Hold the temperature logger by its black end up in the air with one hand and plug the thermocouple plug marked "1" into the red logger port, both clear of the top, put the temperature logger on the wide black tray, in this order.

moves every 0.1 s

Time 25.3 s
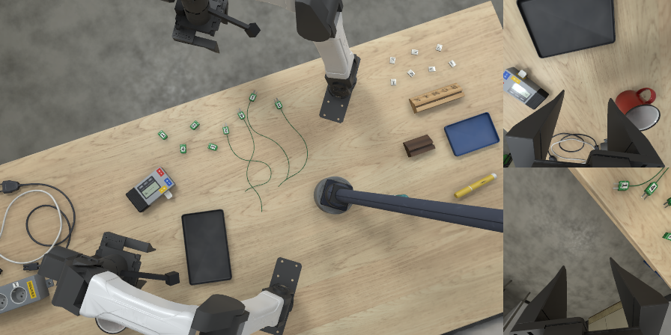C585 R476715349501600499471499404075 L435715208501600501472501404075

R500500500500500500470
R501500499501498500500 L499501502499499500500
R503500497501495500500 L498502505498497500500
R505502494502490500500 L494504510497493501500
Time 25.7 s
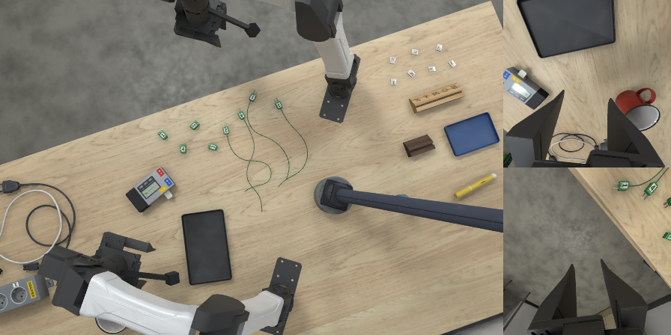C585 R476715349501600499472499404045 L435715208501600501472501404075

R507503490502485499500 L489506517497490503500
R509504486503479499500 L484509525497486504500
R510503483503475499500 L483512531497482504500
R511502482503472500500 L482513535498479504500
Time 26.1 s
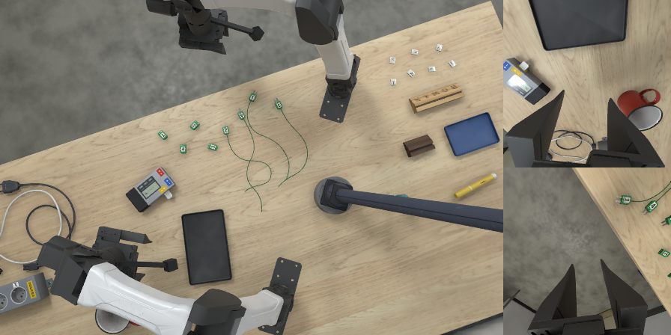C585 R479718344505600500486500401045 L432716213499600499481498402075

R511502482503471500500 L481513536498477505500
R512504481503470500500 L482512537497476505500
R512505481503469500500 L485510537496475505500
R513507479503468500500 L486511538496475505500
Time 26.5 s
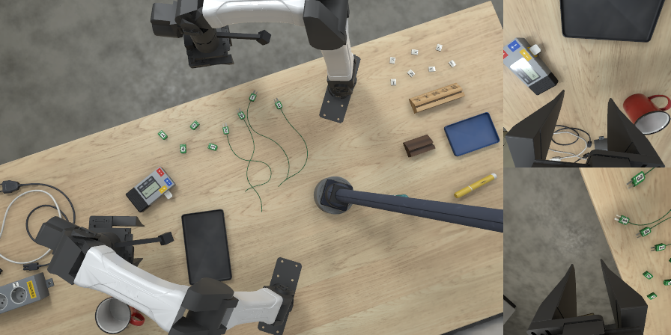C585 R483720338507600502510501401045 L428718222495600497499497400075

R513508478503468500500 L487512538496474504500
R513510478503468500500 L488514536497474503500
R513511479503468500500 L488515534497474503500
R512511480503469500500 L488515531496474503500
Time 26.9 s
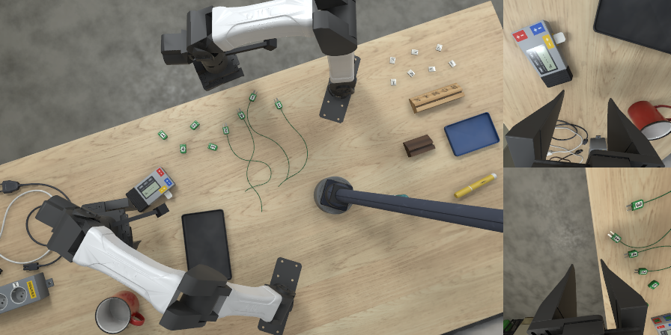C585 R487723332509599505536502407045 L425721232492600495518496402075

R511509481503469500500 L489514529496474504500
R509506482502469500500 L490512528496474505500
R507503483502469500500 L492510526496474506500
R507501484502469500500 L493509524496474506500
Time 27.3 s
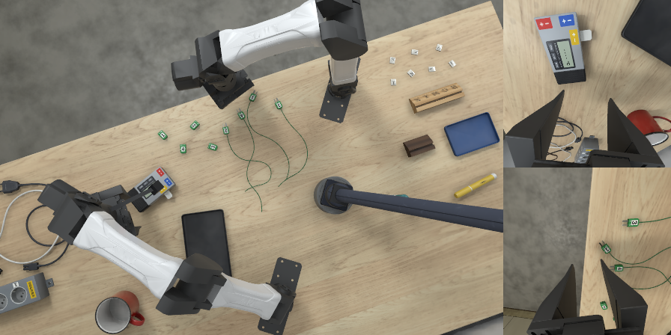C585 R491725326510599509558501419045 L422723239489599491537496407075

R507501485502469500500 L493509522497474506500
R507501485502469500500 L492509519499475504500
R508501485502469500500 L492509514502477501500
R507502487502470499500 L493509510503480499500
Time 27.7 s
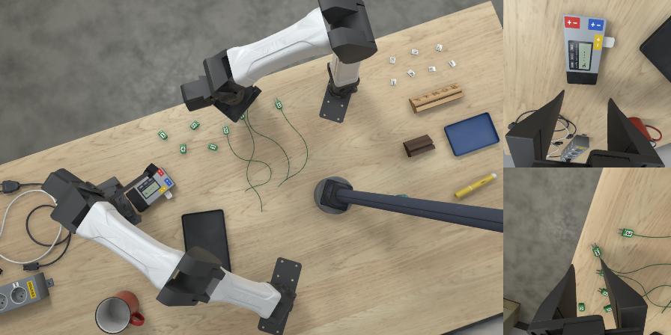C585 R493726322509599512575501434045 L421724244487598489552497415075

R506505488502472500500 L495509507504483497500
R504510492502476499500 L497509506504487496500
R503517495503481498500 L498509505505490495500
R502519498502486498500 L498509503504493495500
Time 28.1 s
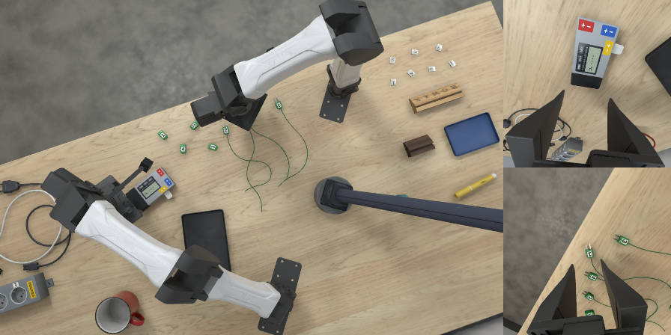C585 R496729318509598515588499453045 L419725246489599491562500422075

R500518499502491499500 L498508501504496495500
R499515500
R498512500
hold
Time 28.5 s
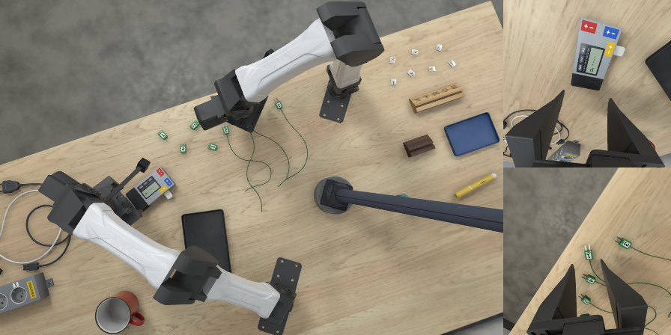C585 R496731318509598516590499456045 L419725246491599493564500423075

hold
R500507501501498499486 L499508500
R502510501500500498500 L500515499501500496500
R504515501500503497500 L501524499503501493500
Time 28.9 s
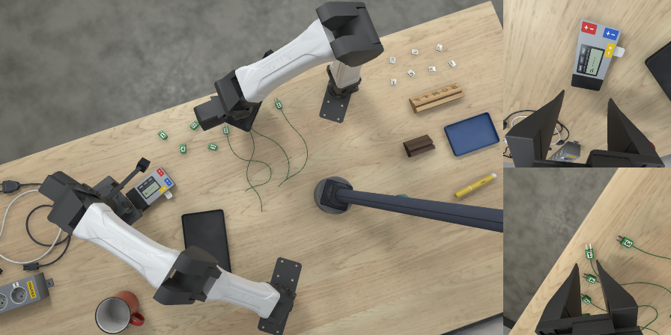C585 R496732318508598516590500457031 L419725246492599494564501423075

R505520501500504496500 L502531499505502491500
R505524500500505496500 L502538499507503490500
R505524499 L502537500507503490500
R504521499499505497500 L501532501507503492500
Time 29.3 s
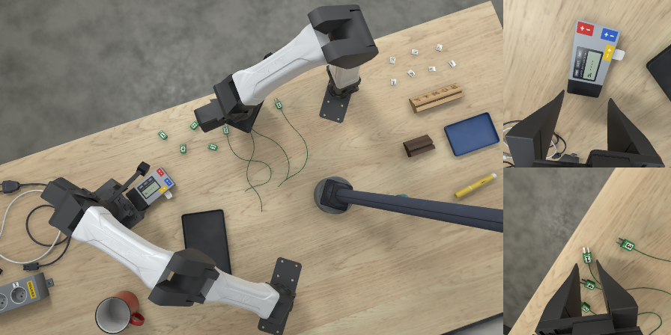C585 R497736318511598516589497455031 L420731245498600498563500422075

L500524503506502494500
hold
hold
hold
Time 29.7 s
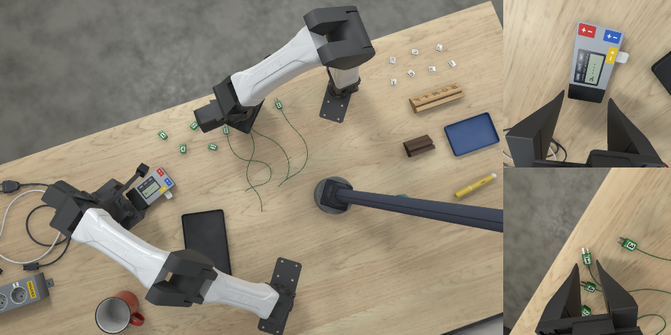C585 R497738318512598516588497453031 L420733246500600502562502422075

R502509502501502499500 L500509501502501499500
R502510504502502499500 L498508501503501501500
R503513505 L498512501
R503515505502503499500 L497514501
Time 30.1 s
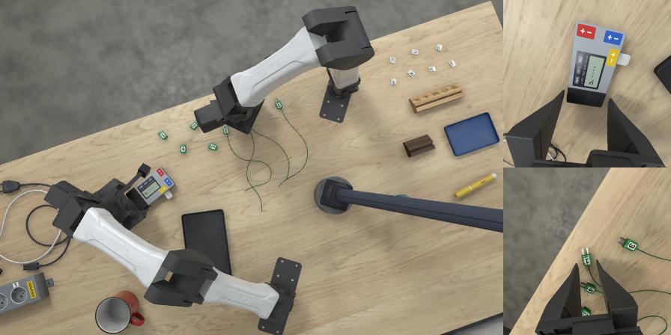C585 R497739318512598516588497453031 L420736247501600503562502421075

R503515505 L495512502504501502500
R502515505502503500500 L494511502
R502514504 L495509502
R501512503 L496506502
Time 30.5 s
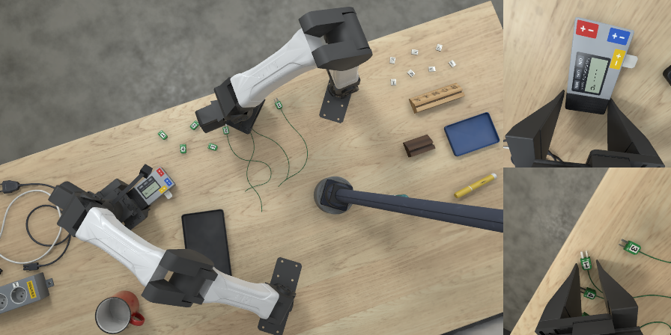C585 R497741318512598516588497452031 L420740247501600504561503421075

R501510503
L497500501
hold
hold
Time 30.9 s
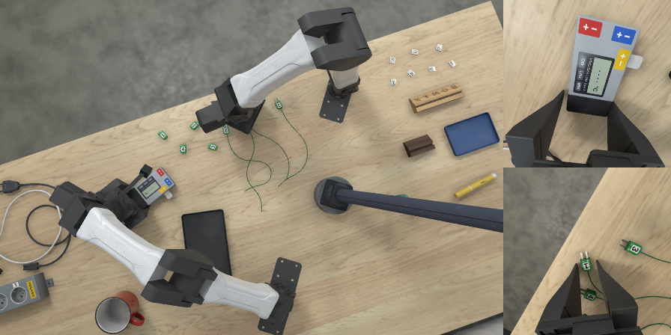C585 R497742318512598516588497452031 L419741247500600505561504421075

hold
R501507503501501500469 L499497500502500501460
L499497500502500501460
L499497500502500501460
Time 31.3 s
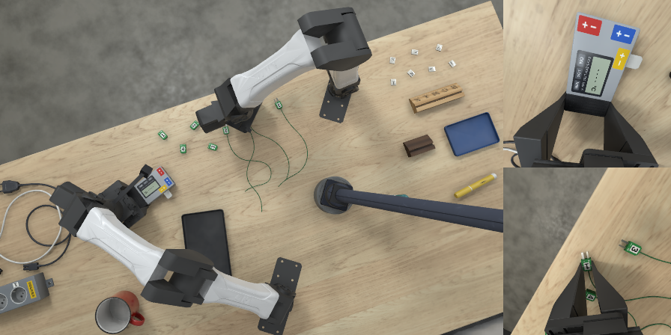C585 R497742318512598516588497452015 L419741247500600505561504421064

L499497500502500501490
L499497500502500501490
L499497500502500501490
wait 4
R497495498499500501500 L500498500501499499500
R493484493497499503500 L500497500501499498500
R491473487494500505500 L501491499501498497500
R487464479490502508500 L503483498501497495500
R481461470484503513500 L510474496504496492500
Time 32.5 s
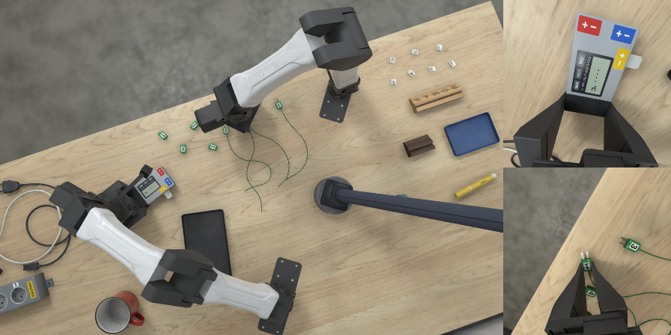C585 R496740317511598514588497452015 L419740247500600505561504421064

R480465461479504515500 L518470494506495489500
R485474456476504514500 L527473492508494485500
R490483453473504512500 L532475492510493482500
R489485450471503512500 L534474495512492482500
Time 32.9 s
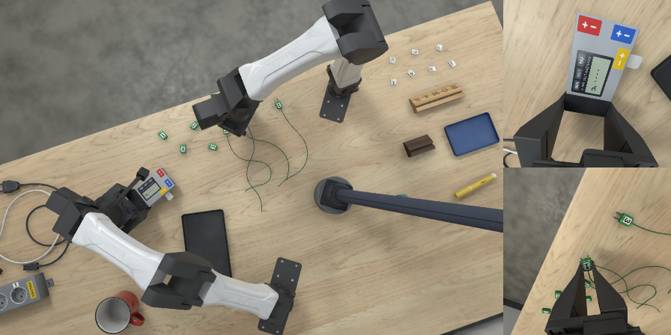C585 R492732309500600498587499450015 L423737245509599508564500423064

R486483448469503514500 L533472498514491482500
R483480448469502515500 L530471501516491484500
R482478449469502515500 L527471504517490486500
R479474451469502515500 L527471504518490486500
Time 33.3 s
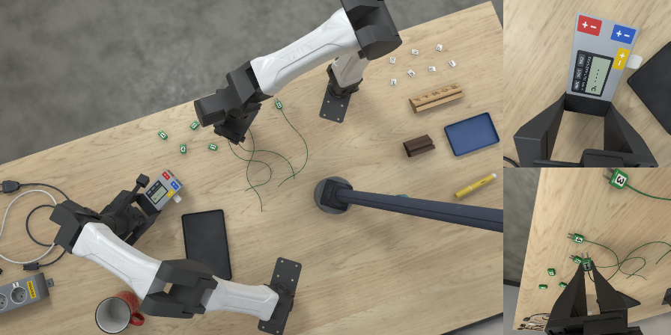C585 R489728298488596475586497449015 L430735243522596516569496427064

R477470454469503516500 L527471504518490487500
R478467456468503516500 L525470505519491487500
R478465459468504517500 L524468505520491489500
R479463461468503517500 L524468506521491489500
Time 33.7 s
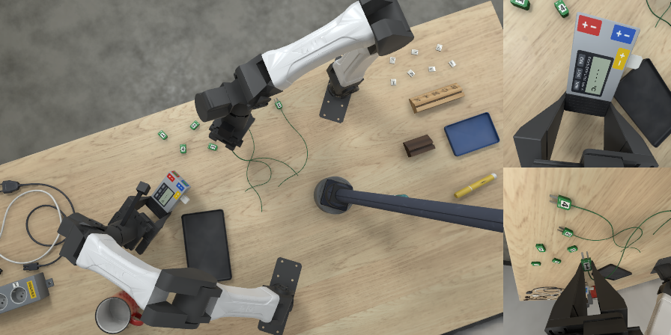C585 R484721287476585453585495448015 L437732242533590528573494432064

R479461464468504517500 L525467506522491490500
R478461466468503517500 L525467505522491490500
R477460468468503517500 L525467505522491491500
R478460469468502517500 L524467504522491491500
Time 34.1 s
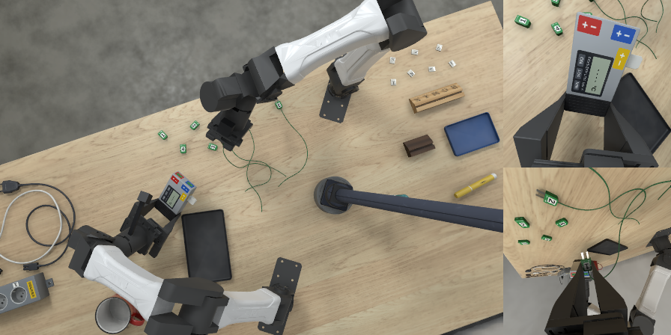C585 R480713280465568435584493447015 L444728242539582541577494437064

R478459470468501517500 L524467502522491492500
R480456470468500518500 L525468501522491492500
R481452470468499518500 L527469499522491492500
R482450468468499517500 L528470499522491492500
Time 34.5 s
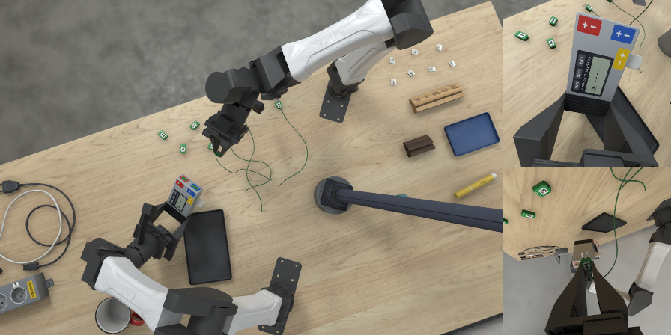C585 R476707274458549424584490447015 L451724241543574552581495441064

R482448466468498516500 L529470500522490491500
R480442468468499517500 L529469501521490491500
R479435470468500517500 L528468502521489491500
R480425473468501518500 L526467503520489491500
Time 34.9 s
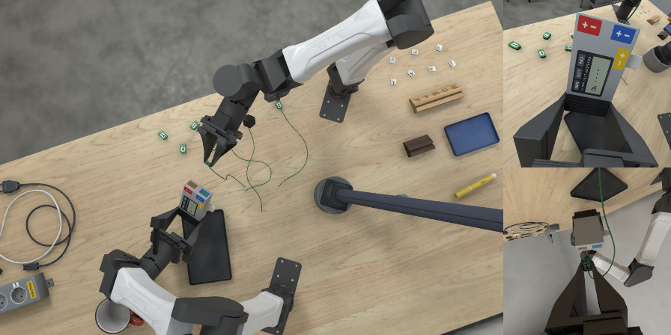C585 R470695266452520414585488450015 L461720239546561565584493447064

R484420475469500518500 L523467503520488491500
R494427477471498516500 L519468502518488491500
R501439481473496513500 L515470502517488491500
R504458483478496510500 L510473502515489493500
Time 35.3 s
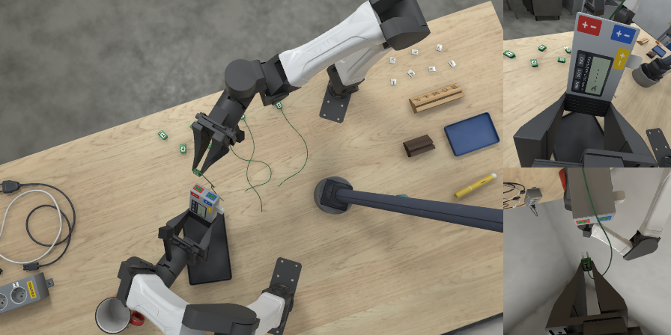C585 R467678260452494413587487453015 L468716238546550574588490453064

R504477485483497507500 L507476502514491496500
R504493488 L504479502512492498500
R503504490 L501482502511494499500
hold
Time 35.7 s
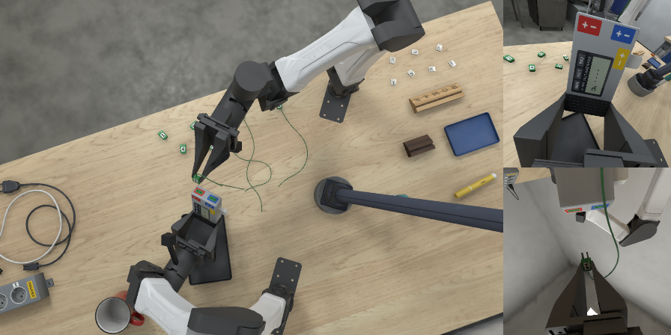C585 R468672257455481413589487457015 L470713238544543579589488456064

R501504496
L497487501507496501500
R500503498498500500500
hold
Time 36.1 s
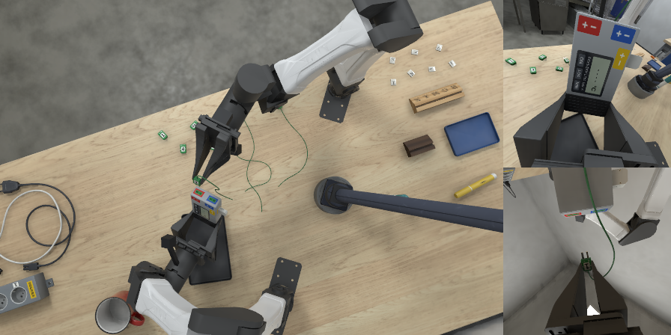C585 R468672256455478413589487457015 L470712239543541581590489457064

hold
hold
hold
hold
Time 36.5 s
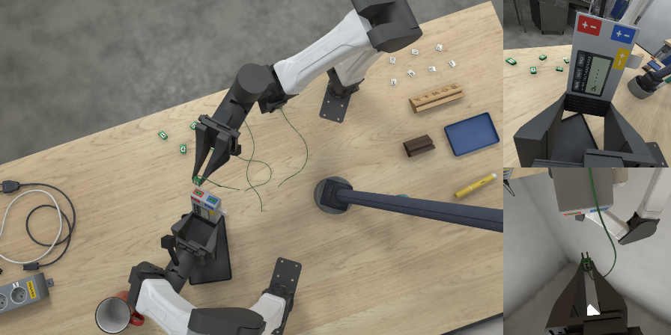C585 R468672256455477413590488457015 L470712238543540581590489458064

hold
hold
hold
hold
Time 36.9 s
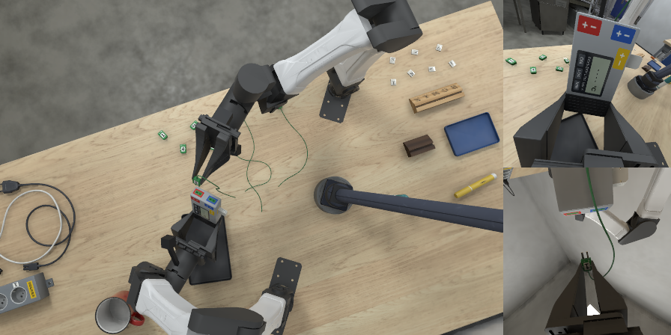C585 R468672256456477413590488457015 L470712238543540581590489458064

hold
hold
hold
hold
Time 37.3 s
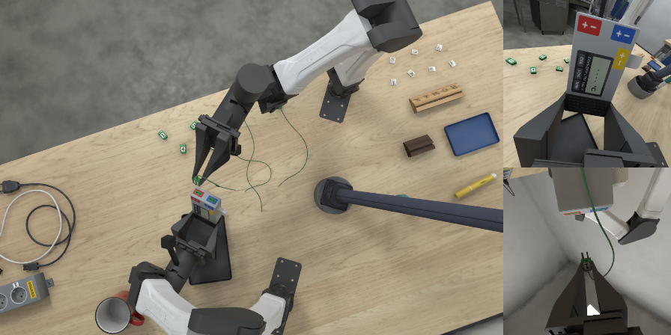C585 R468672256456477413590488457015 L470712238543540581590489458064

hold
hold
R499507496499499498500 L499483502505497500500
R499508495 L501478502506497499500
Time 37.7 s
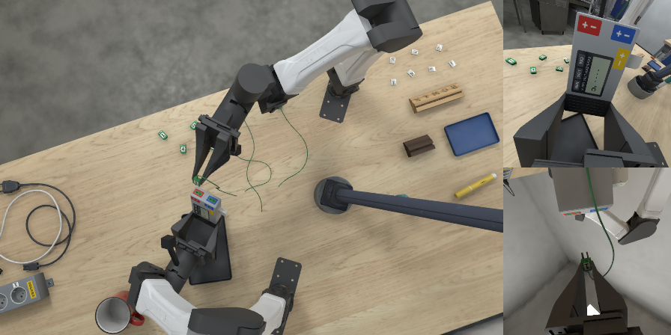C585 R468672256456477413590488457015 L470712238543540581590489458064

R498510493499498497500 L501474503
R499511492499498496500 L502471503507496499500
R499510491 L503471503
R500509492498498497500 L502472503507496499500
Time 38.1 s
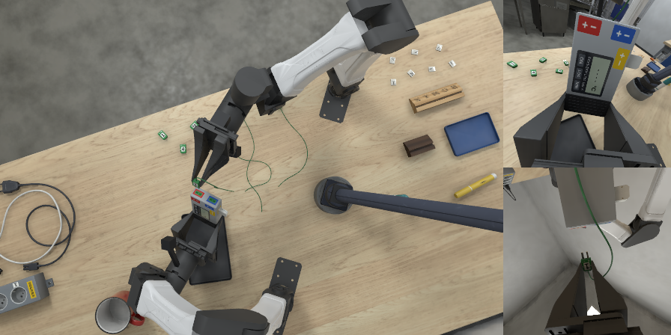C585 R468674255456478413590485458015 L471709239542539582590490458064

R500508493498498497500 L502475503
R499507494 L502477503506496498500
R500506495
L501481502
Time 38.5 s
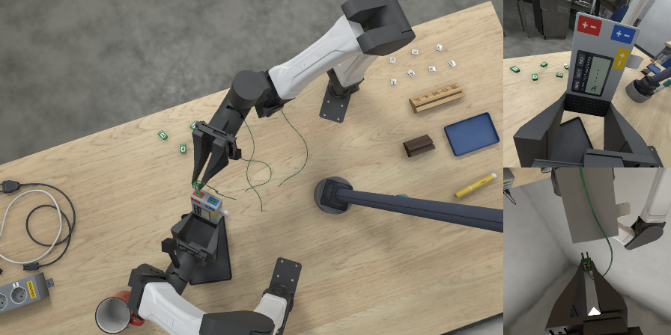C585 R468676254456479413590483459015 L472707239541538582591492458064

R501503496499499499500
R501503496 L501485502505497497500
hold
hold
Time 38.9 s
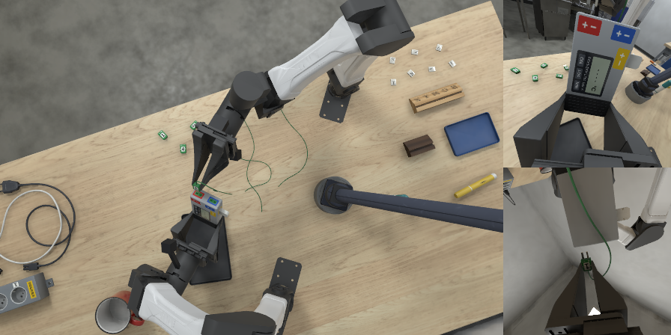C585 R468676253457479412590483460015 L472706239541538583591492459064

R500503497
hold
hold
hold
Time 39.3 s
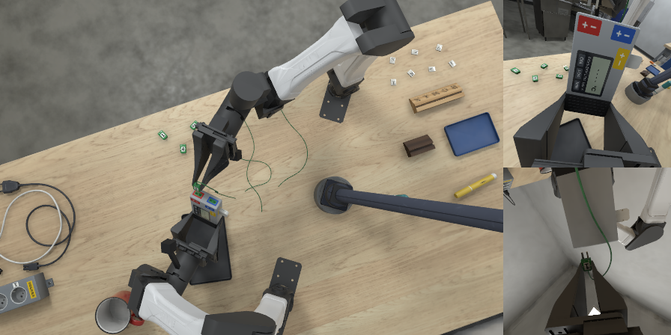C585 R468676253457479412590483460015 L472705239541537583591492459064

hold
hold
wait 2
R500503496 L501489501503498497500
R499504495498500498500 L502489501502498496500
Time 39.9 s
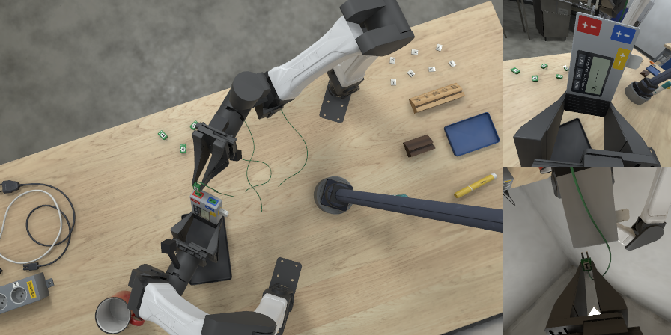C585 R468676253457479412590483460015 L472705239541537583591491459064

L502489501502498495500
R499504495
L502490501
R499502497498500499500
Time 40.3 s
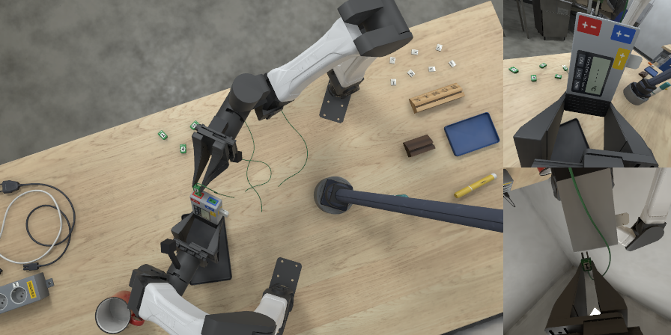C585 R468677252457479412590482460015 L472705239542537583591490459064

hold
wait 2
R499503498 L501490501502498496500
R499504498498499498500 L502490501
R499505498 L502490501502498495500
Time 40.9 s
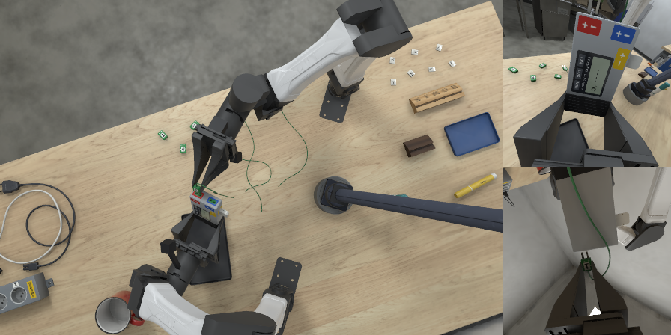C585 R468677252457478412590481460015 L472705239542537583591489459064

R499506498 L502490502
R499507498499499497500 L502489502
R500509497500499497500 L501488502503498496500
R501512497501498496500 L500487503504497496500
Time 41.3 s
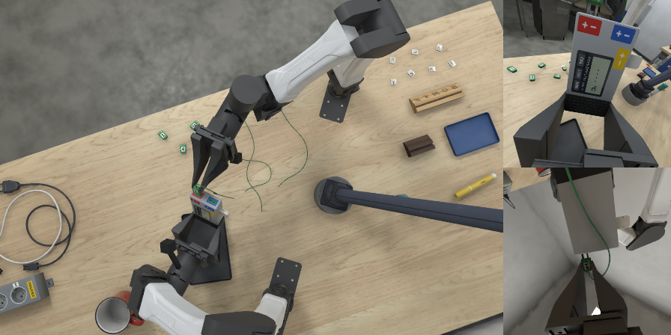C585 R467677252457478412590480461015 L473705239543537583590488459064

R501515496501498494500 L500485503505497496500
R502518496502498493500 L499484504
R503521496502498492500 L498483504506496497500
L498483504
hold
L498483504
hold
R503522496503498492500
R503525495504497492500 L498482505507496497500
R504530494505497490500 L497480506
R508540493507496486500 L496476507509495496500
R511552492509494482500 L495470508512494496500
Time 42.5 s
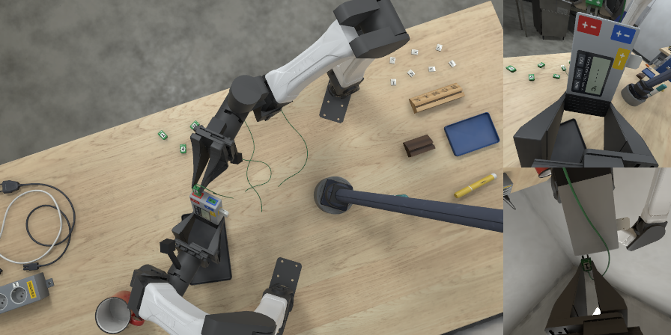C585 R467678252457479412590479461015 L473704239543536583590487459064

R514564491511493478500 L494465509514493495500
R518575490513492474500 L492459510516491495500
R522588490515490469500 L491453511518490494500
R527600490517489464500 L489447513521488494500
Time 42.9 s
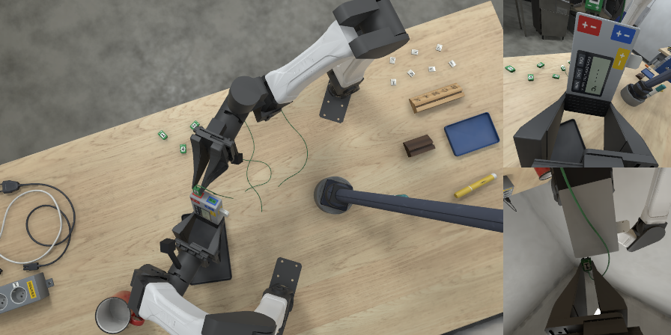C585 R468679251458480412590479462015 L473704239543536583590486459064

R533612490519488459500 L487441513523487493500
R539624490522486454500 L485435514526486493500
R546634489523485450500 L483429514528484492500
R553645490525483445500 L481423515531483492500
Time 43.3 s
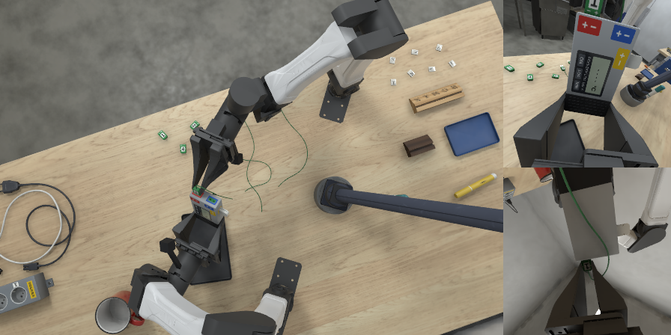C585 R468681251458482411590477462015 L473704239544535583590485459064

R561652492527482441500 L479418515533481492500
R567661493529480437500 L477413515535480491500
R569658493529480437500 L477412515
R567654493528481438500 L477413515
R561643493526482443500 L478419515532481492500
R552631492523484449500 L480426514529482492500
R544618491521486455500 L483433513527484493500
R536605490519488461500 L485439513524486493500
R529592491516490466500 L487446512521488494500
R523580491514492471500 L489452511519489494500
R516569492512493476500 L491459510516491495500
R511556493510495481500 L493465509513492495500
R507545494508497486500 L495469508511493496500
R505535495506498489500 L496474507509494496500
R502525496504499493500 L497479506507496497500
R500516497503500496500 L499483505506497497500
R500514497503500497500 L499484505
hold
hold
R498493501499501503500 L501494502502499498500
R497475505496502509500 L502503499498501499500
R497471506495503510500 L503505499497501499500
R497473506 L503504499
R499486502498501505500 L501499501500500499500
R501499499500499501500 L500494503502499499500
R502501498500499500500 L500493503
R501502499
R501501499500499500500 L500493503
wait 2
R501501499500499500514
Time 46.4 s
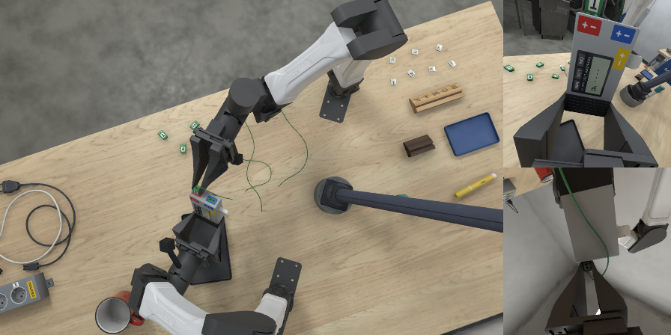C585 R467680252456480412589478460015 L473704239544536582590485459064

hold
L500493503503499499500
hold
hold
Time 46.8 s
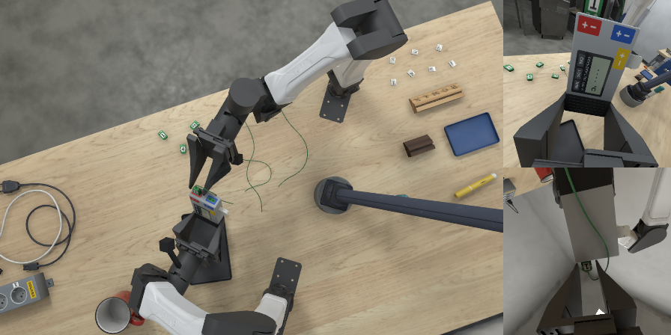C585 R467680252456480412589478461029 L473704239544536582590484459064

hold
hold
R504499507 L499492502503498499500
R507498514499499501500 L499490501504497500500
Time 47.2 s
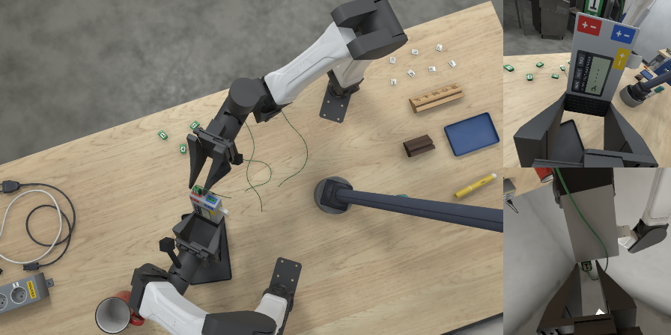C585 R467680252456480412589478461029 L473704239544536582590484459064

R512498523
R517497531 L500491501
R522494539 L503495501501499500500
R526490541 L507499500497501501500
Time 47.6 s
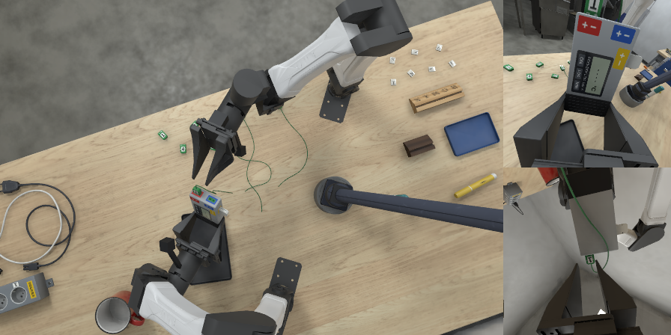C585 R468681258455481413588477459029 L473704239544536583590484459064

R526491539 L509502498493502502500
R524493533 L511506496488503503500
R520496522 L513511493482503504500
L513516490477503504500
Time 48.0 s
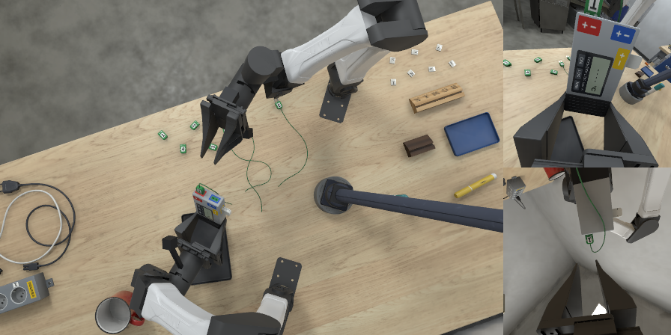C585 R473679269454479413588478459029 L475706238544542579590483459064

L511520486473501505500
L508523483471499506500
L504524480469497506500
L501525479469495507500
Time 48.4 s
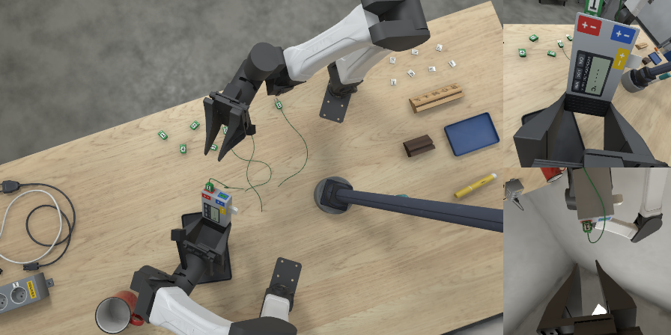C585 R474680269456480412589477461029 L477710235543560568590479462064

L498524478469493508500
L495523477470492509500
L493522476470490510500
L489520475471488511500
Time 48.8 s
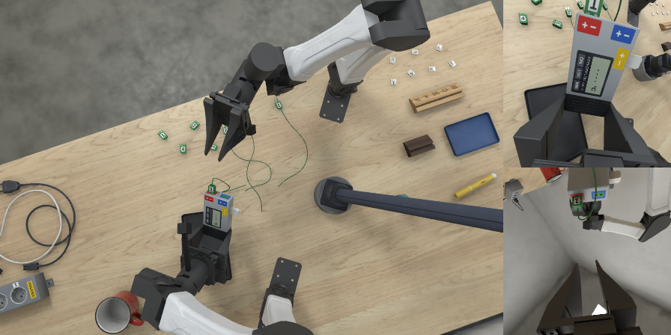C585 R474680269456480412589477461029 L477715230536576554593476471064

L486518474472487512500
L484516473473485513500
L481514471475483514500
L478513468476482515500
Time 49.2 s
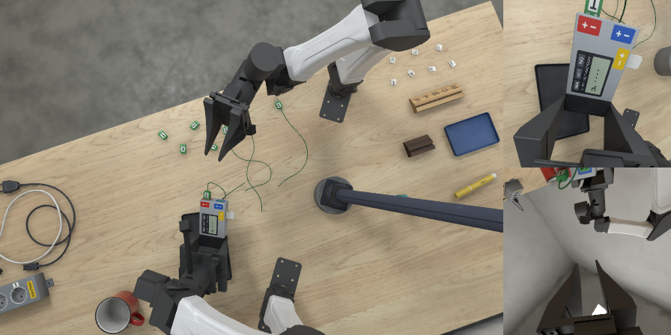C585 R474680269456480412589477461029 L474719224524590537597480485064

L477513464477481515500
L477514461478481516500
L482518457480484514500
L487522455483487512500
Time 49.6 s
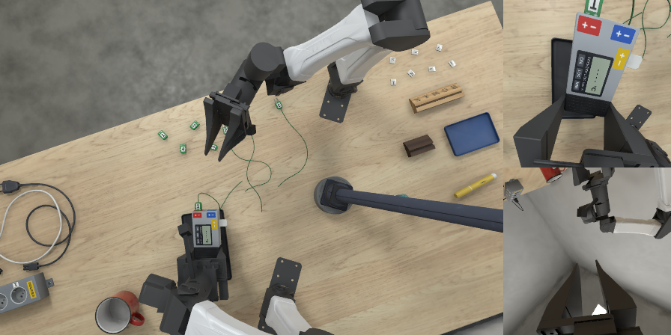C585 R474680269456480412589477461029 L469723215507598519600492503064

L492523459486491510500
L496521467490494507500
L497514478
L496507488
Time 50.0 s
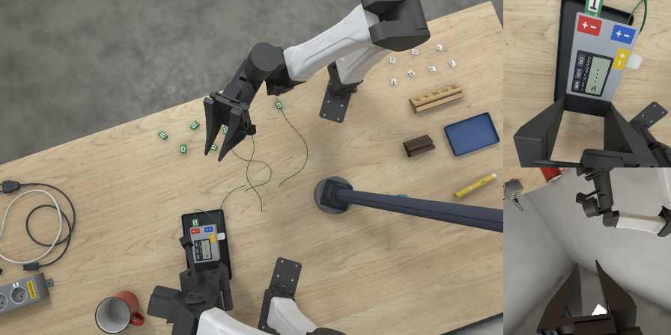C585 R474680269456480412589477461029 L469730204502600507599497513064

hold
hold
hold
L496505500500500502500
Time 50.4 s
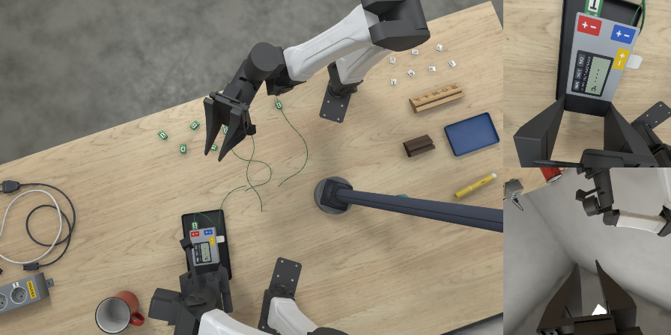C585 R474680269456480412589477461029 L468731203500600506599499513064

L496511501499500502500
L495517501
L493521501498500503500
L492524501
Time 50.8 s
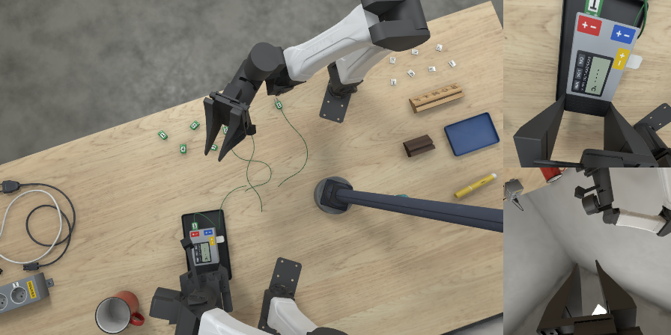C585 R474680269456480412589477461029 L468732203500600505599500512064

L492525501
L492523502
L493520502
L494516503
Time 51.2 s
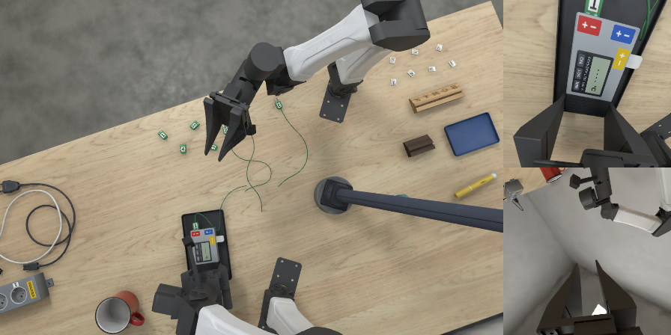C585 R474680269456480412589477461029 L467739202500600503599500512064

L495512503
hold
L499508502500500501500
hold
hold
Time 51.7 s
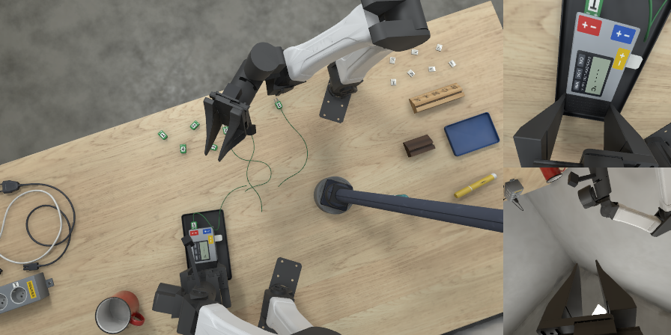C585 R474680269456480412589477461029 L466740203497600504599502512064

L500508502500500500511
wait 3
L499499501500500501500
L497487502501500502500
L496475502
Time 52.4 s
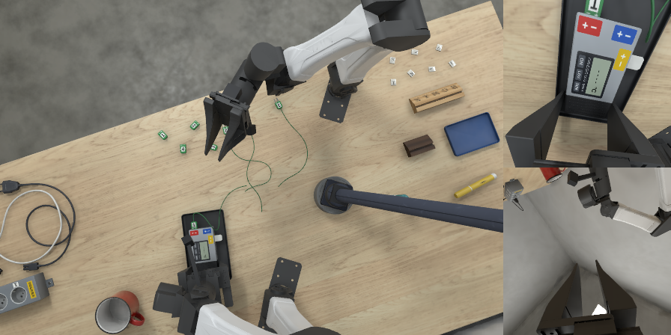C585 R474680269456480412589477461029 L466741203497600503599503512075

L496466502502500503500
L495455501
L497450500
L502449499
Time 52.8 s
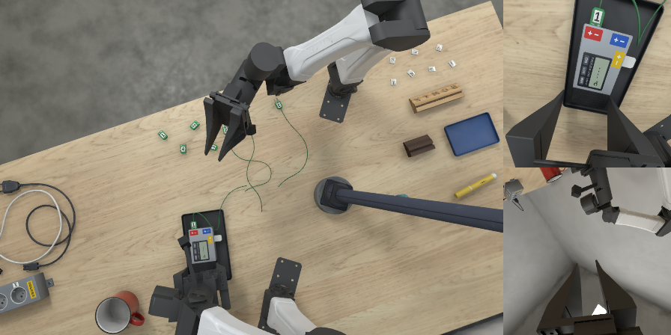C585 R474680269456480412589477461029 L464732203493600504599506513075

L507448500502501498500
L510450499
L513456499
L514466499
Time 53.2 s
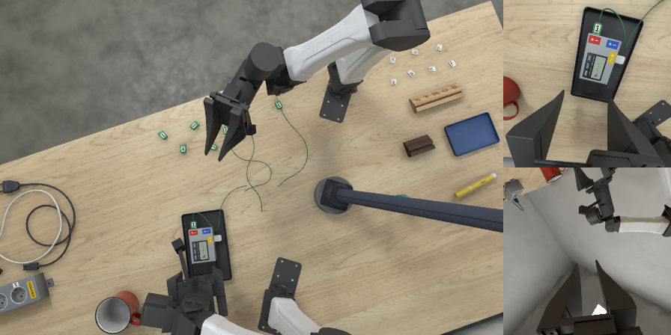C585 R474680269456480412589477461029 L463721203492600505599507512075

hold
L511486499
hold
hold
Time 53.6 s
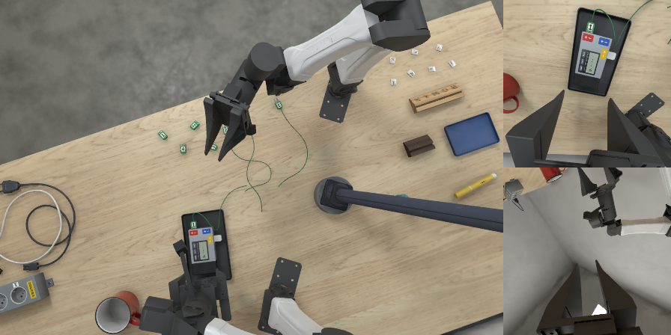C585 R474680269456480412589477461029 L466716203496600505599504512075

hold
hold
hold
hold
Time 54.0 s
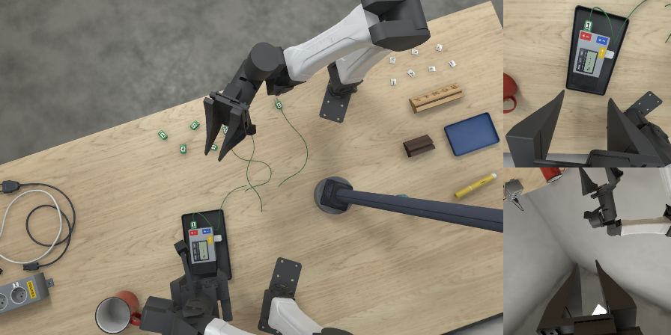C585 R474680269456480412589477461029 L467716203497600505599503512075

hold
hold
hold
hold
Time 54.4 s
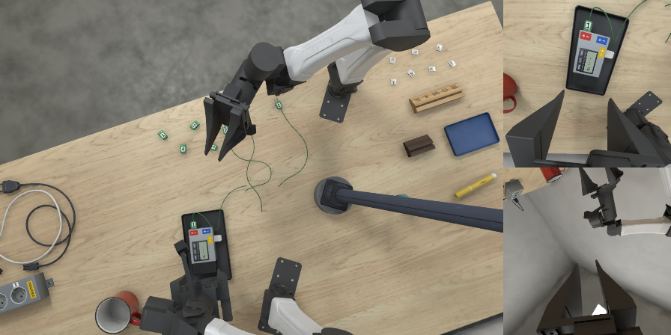C585 R474680269456480412589477461029 L467716203497600505599503512075

done
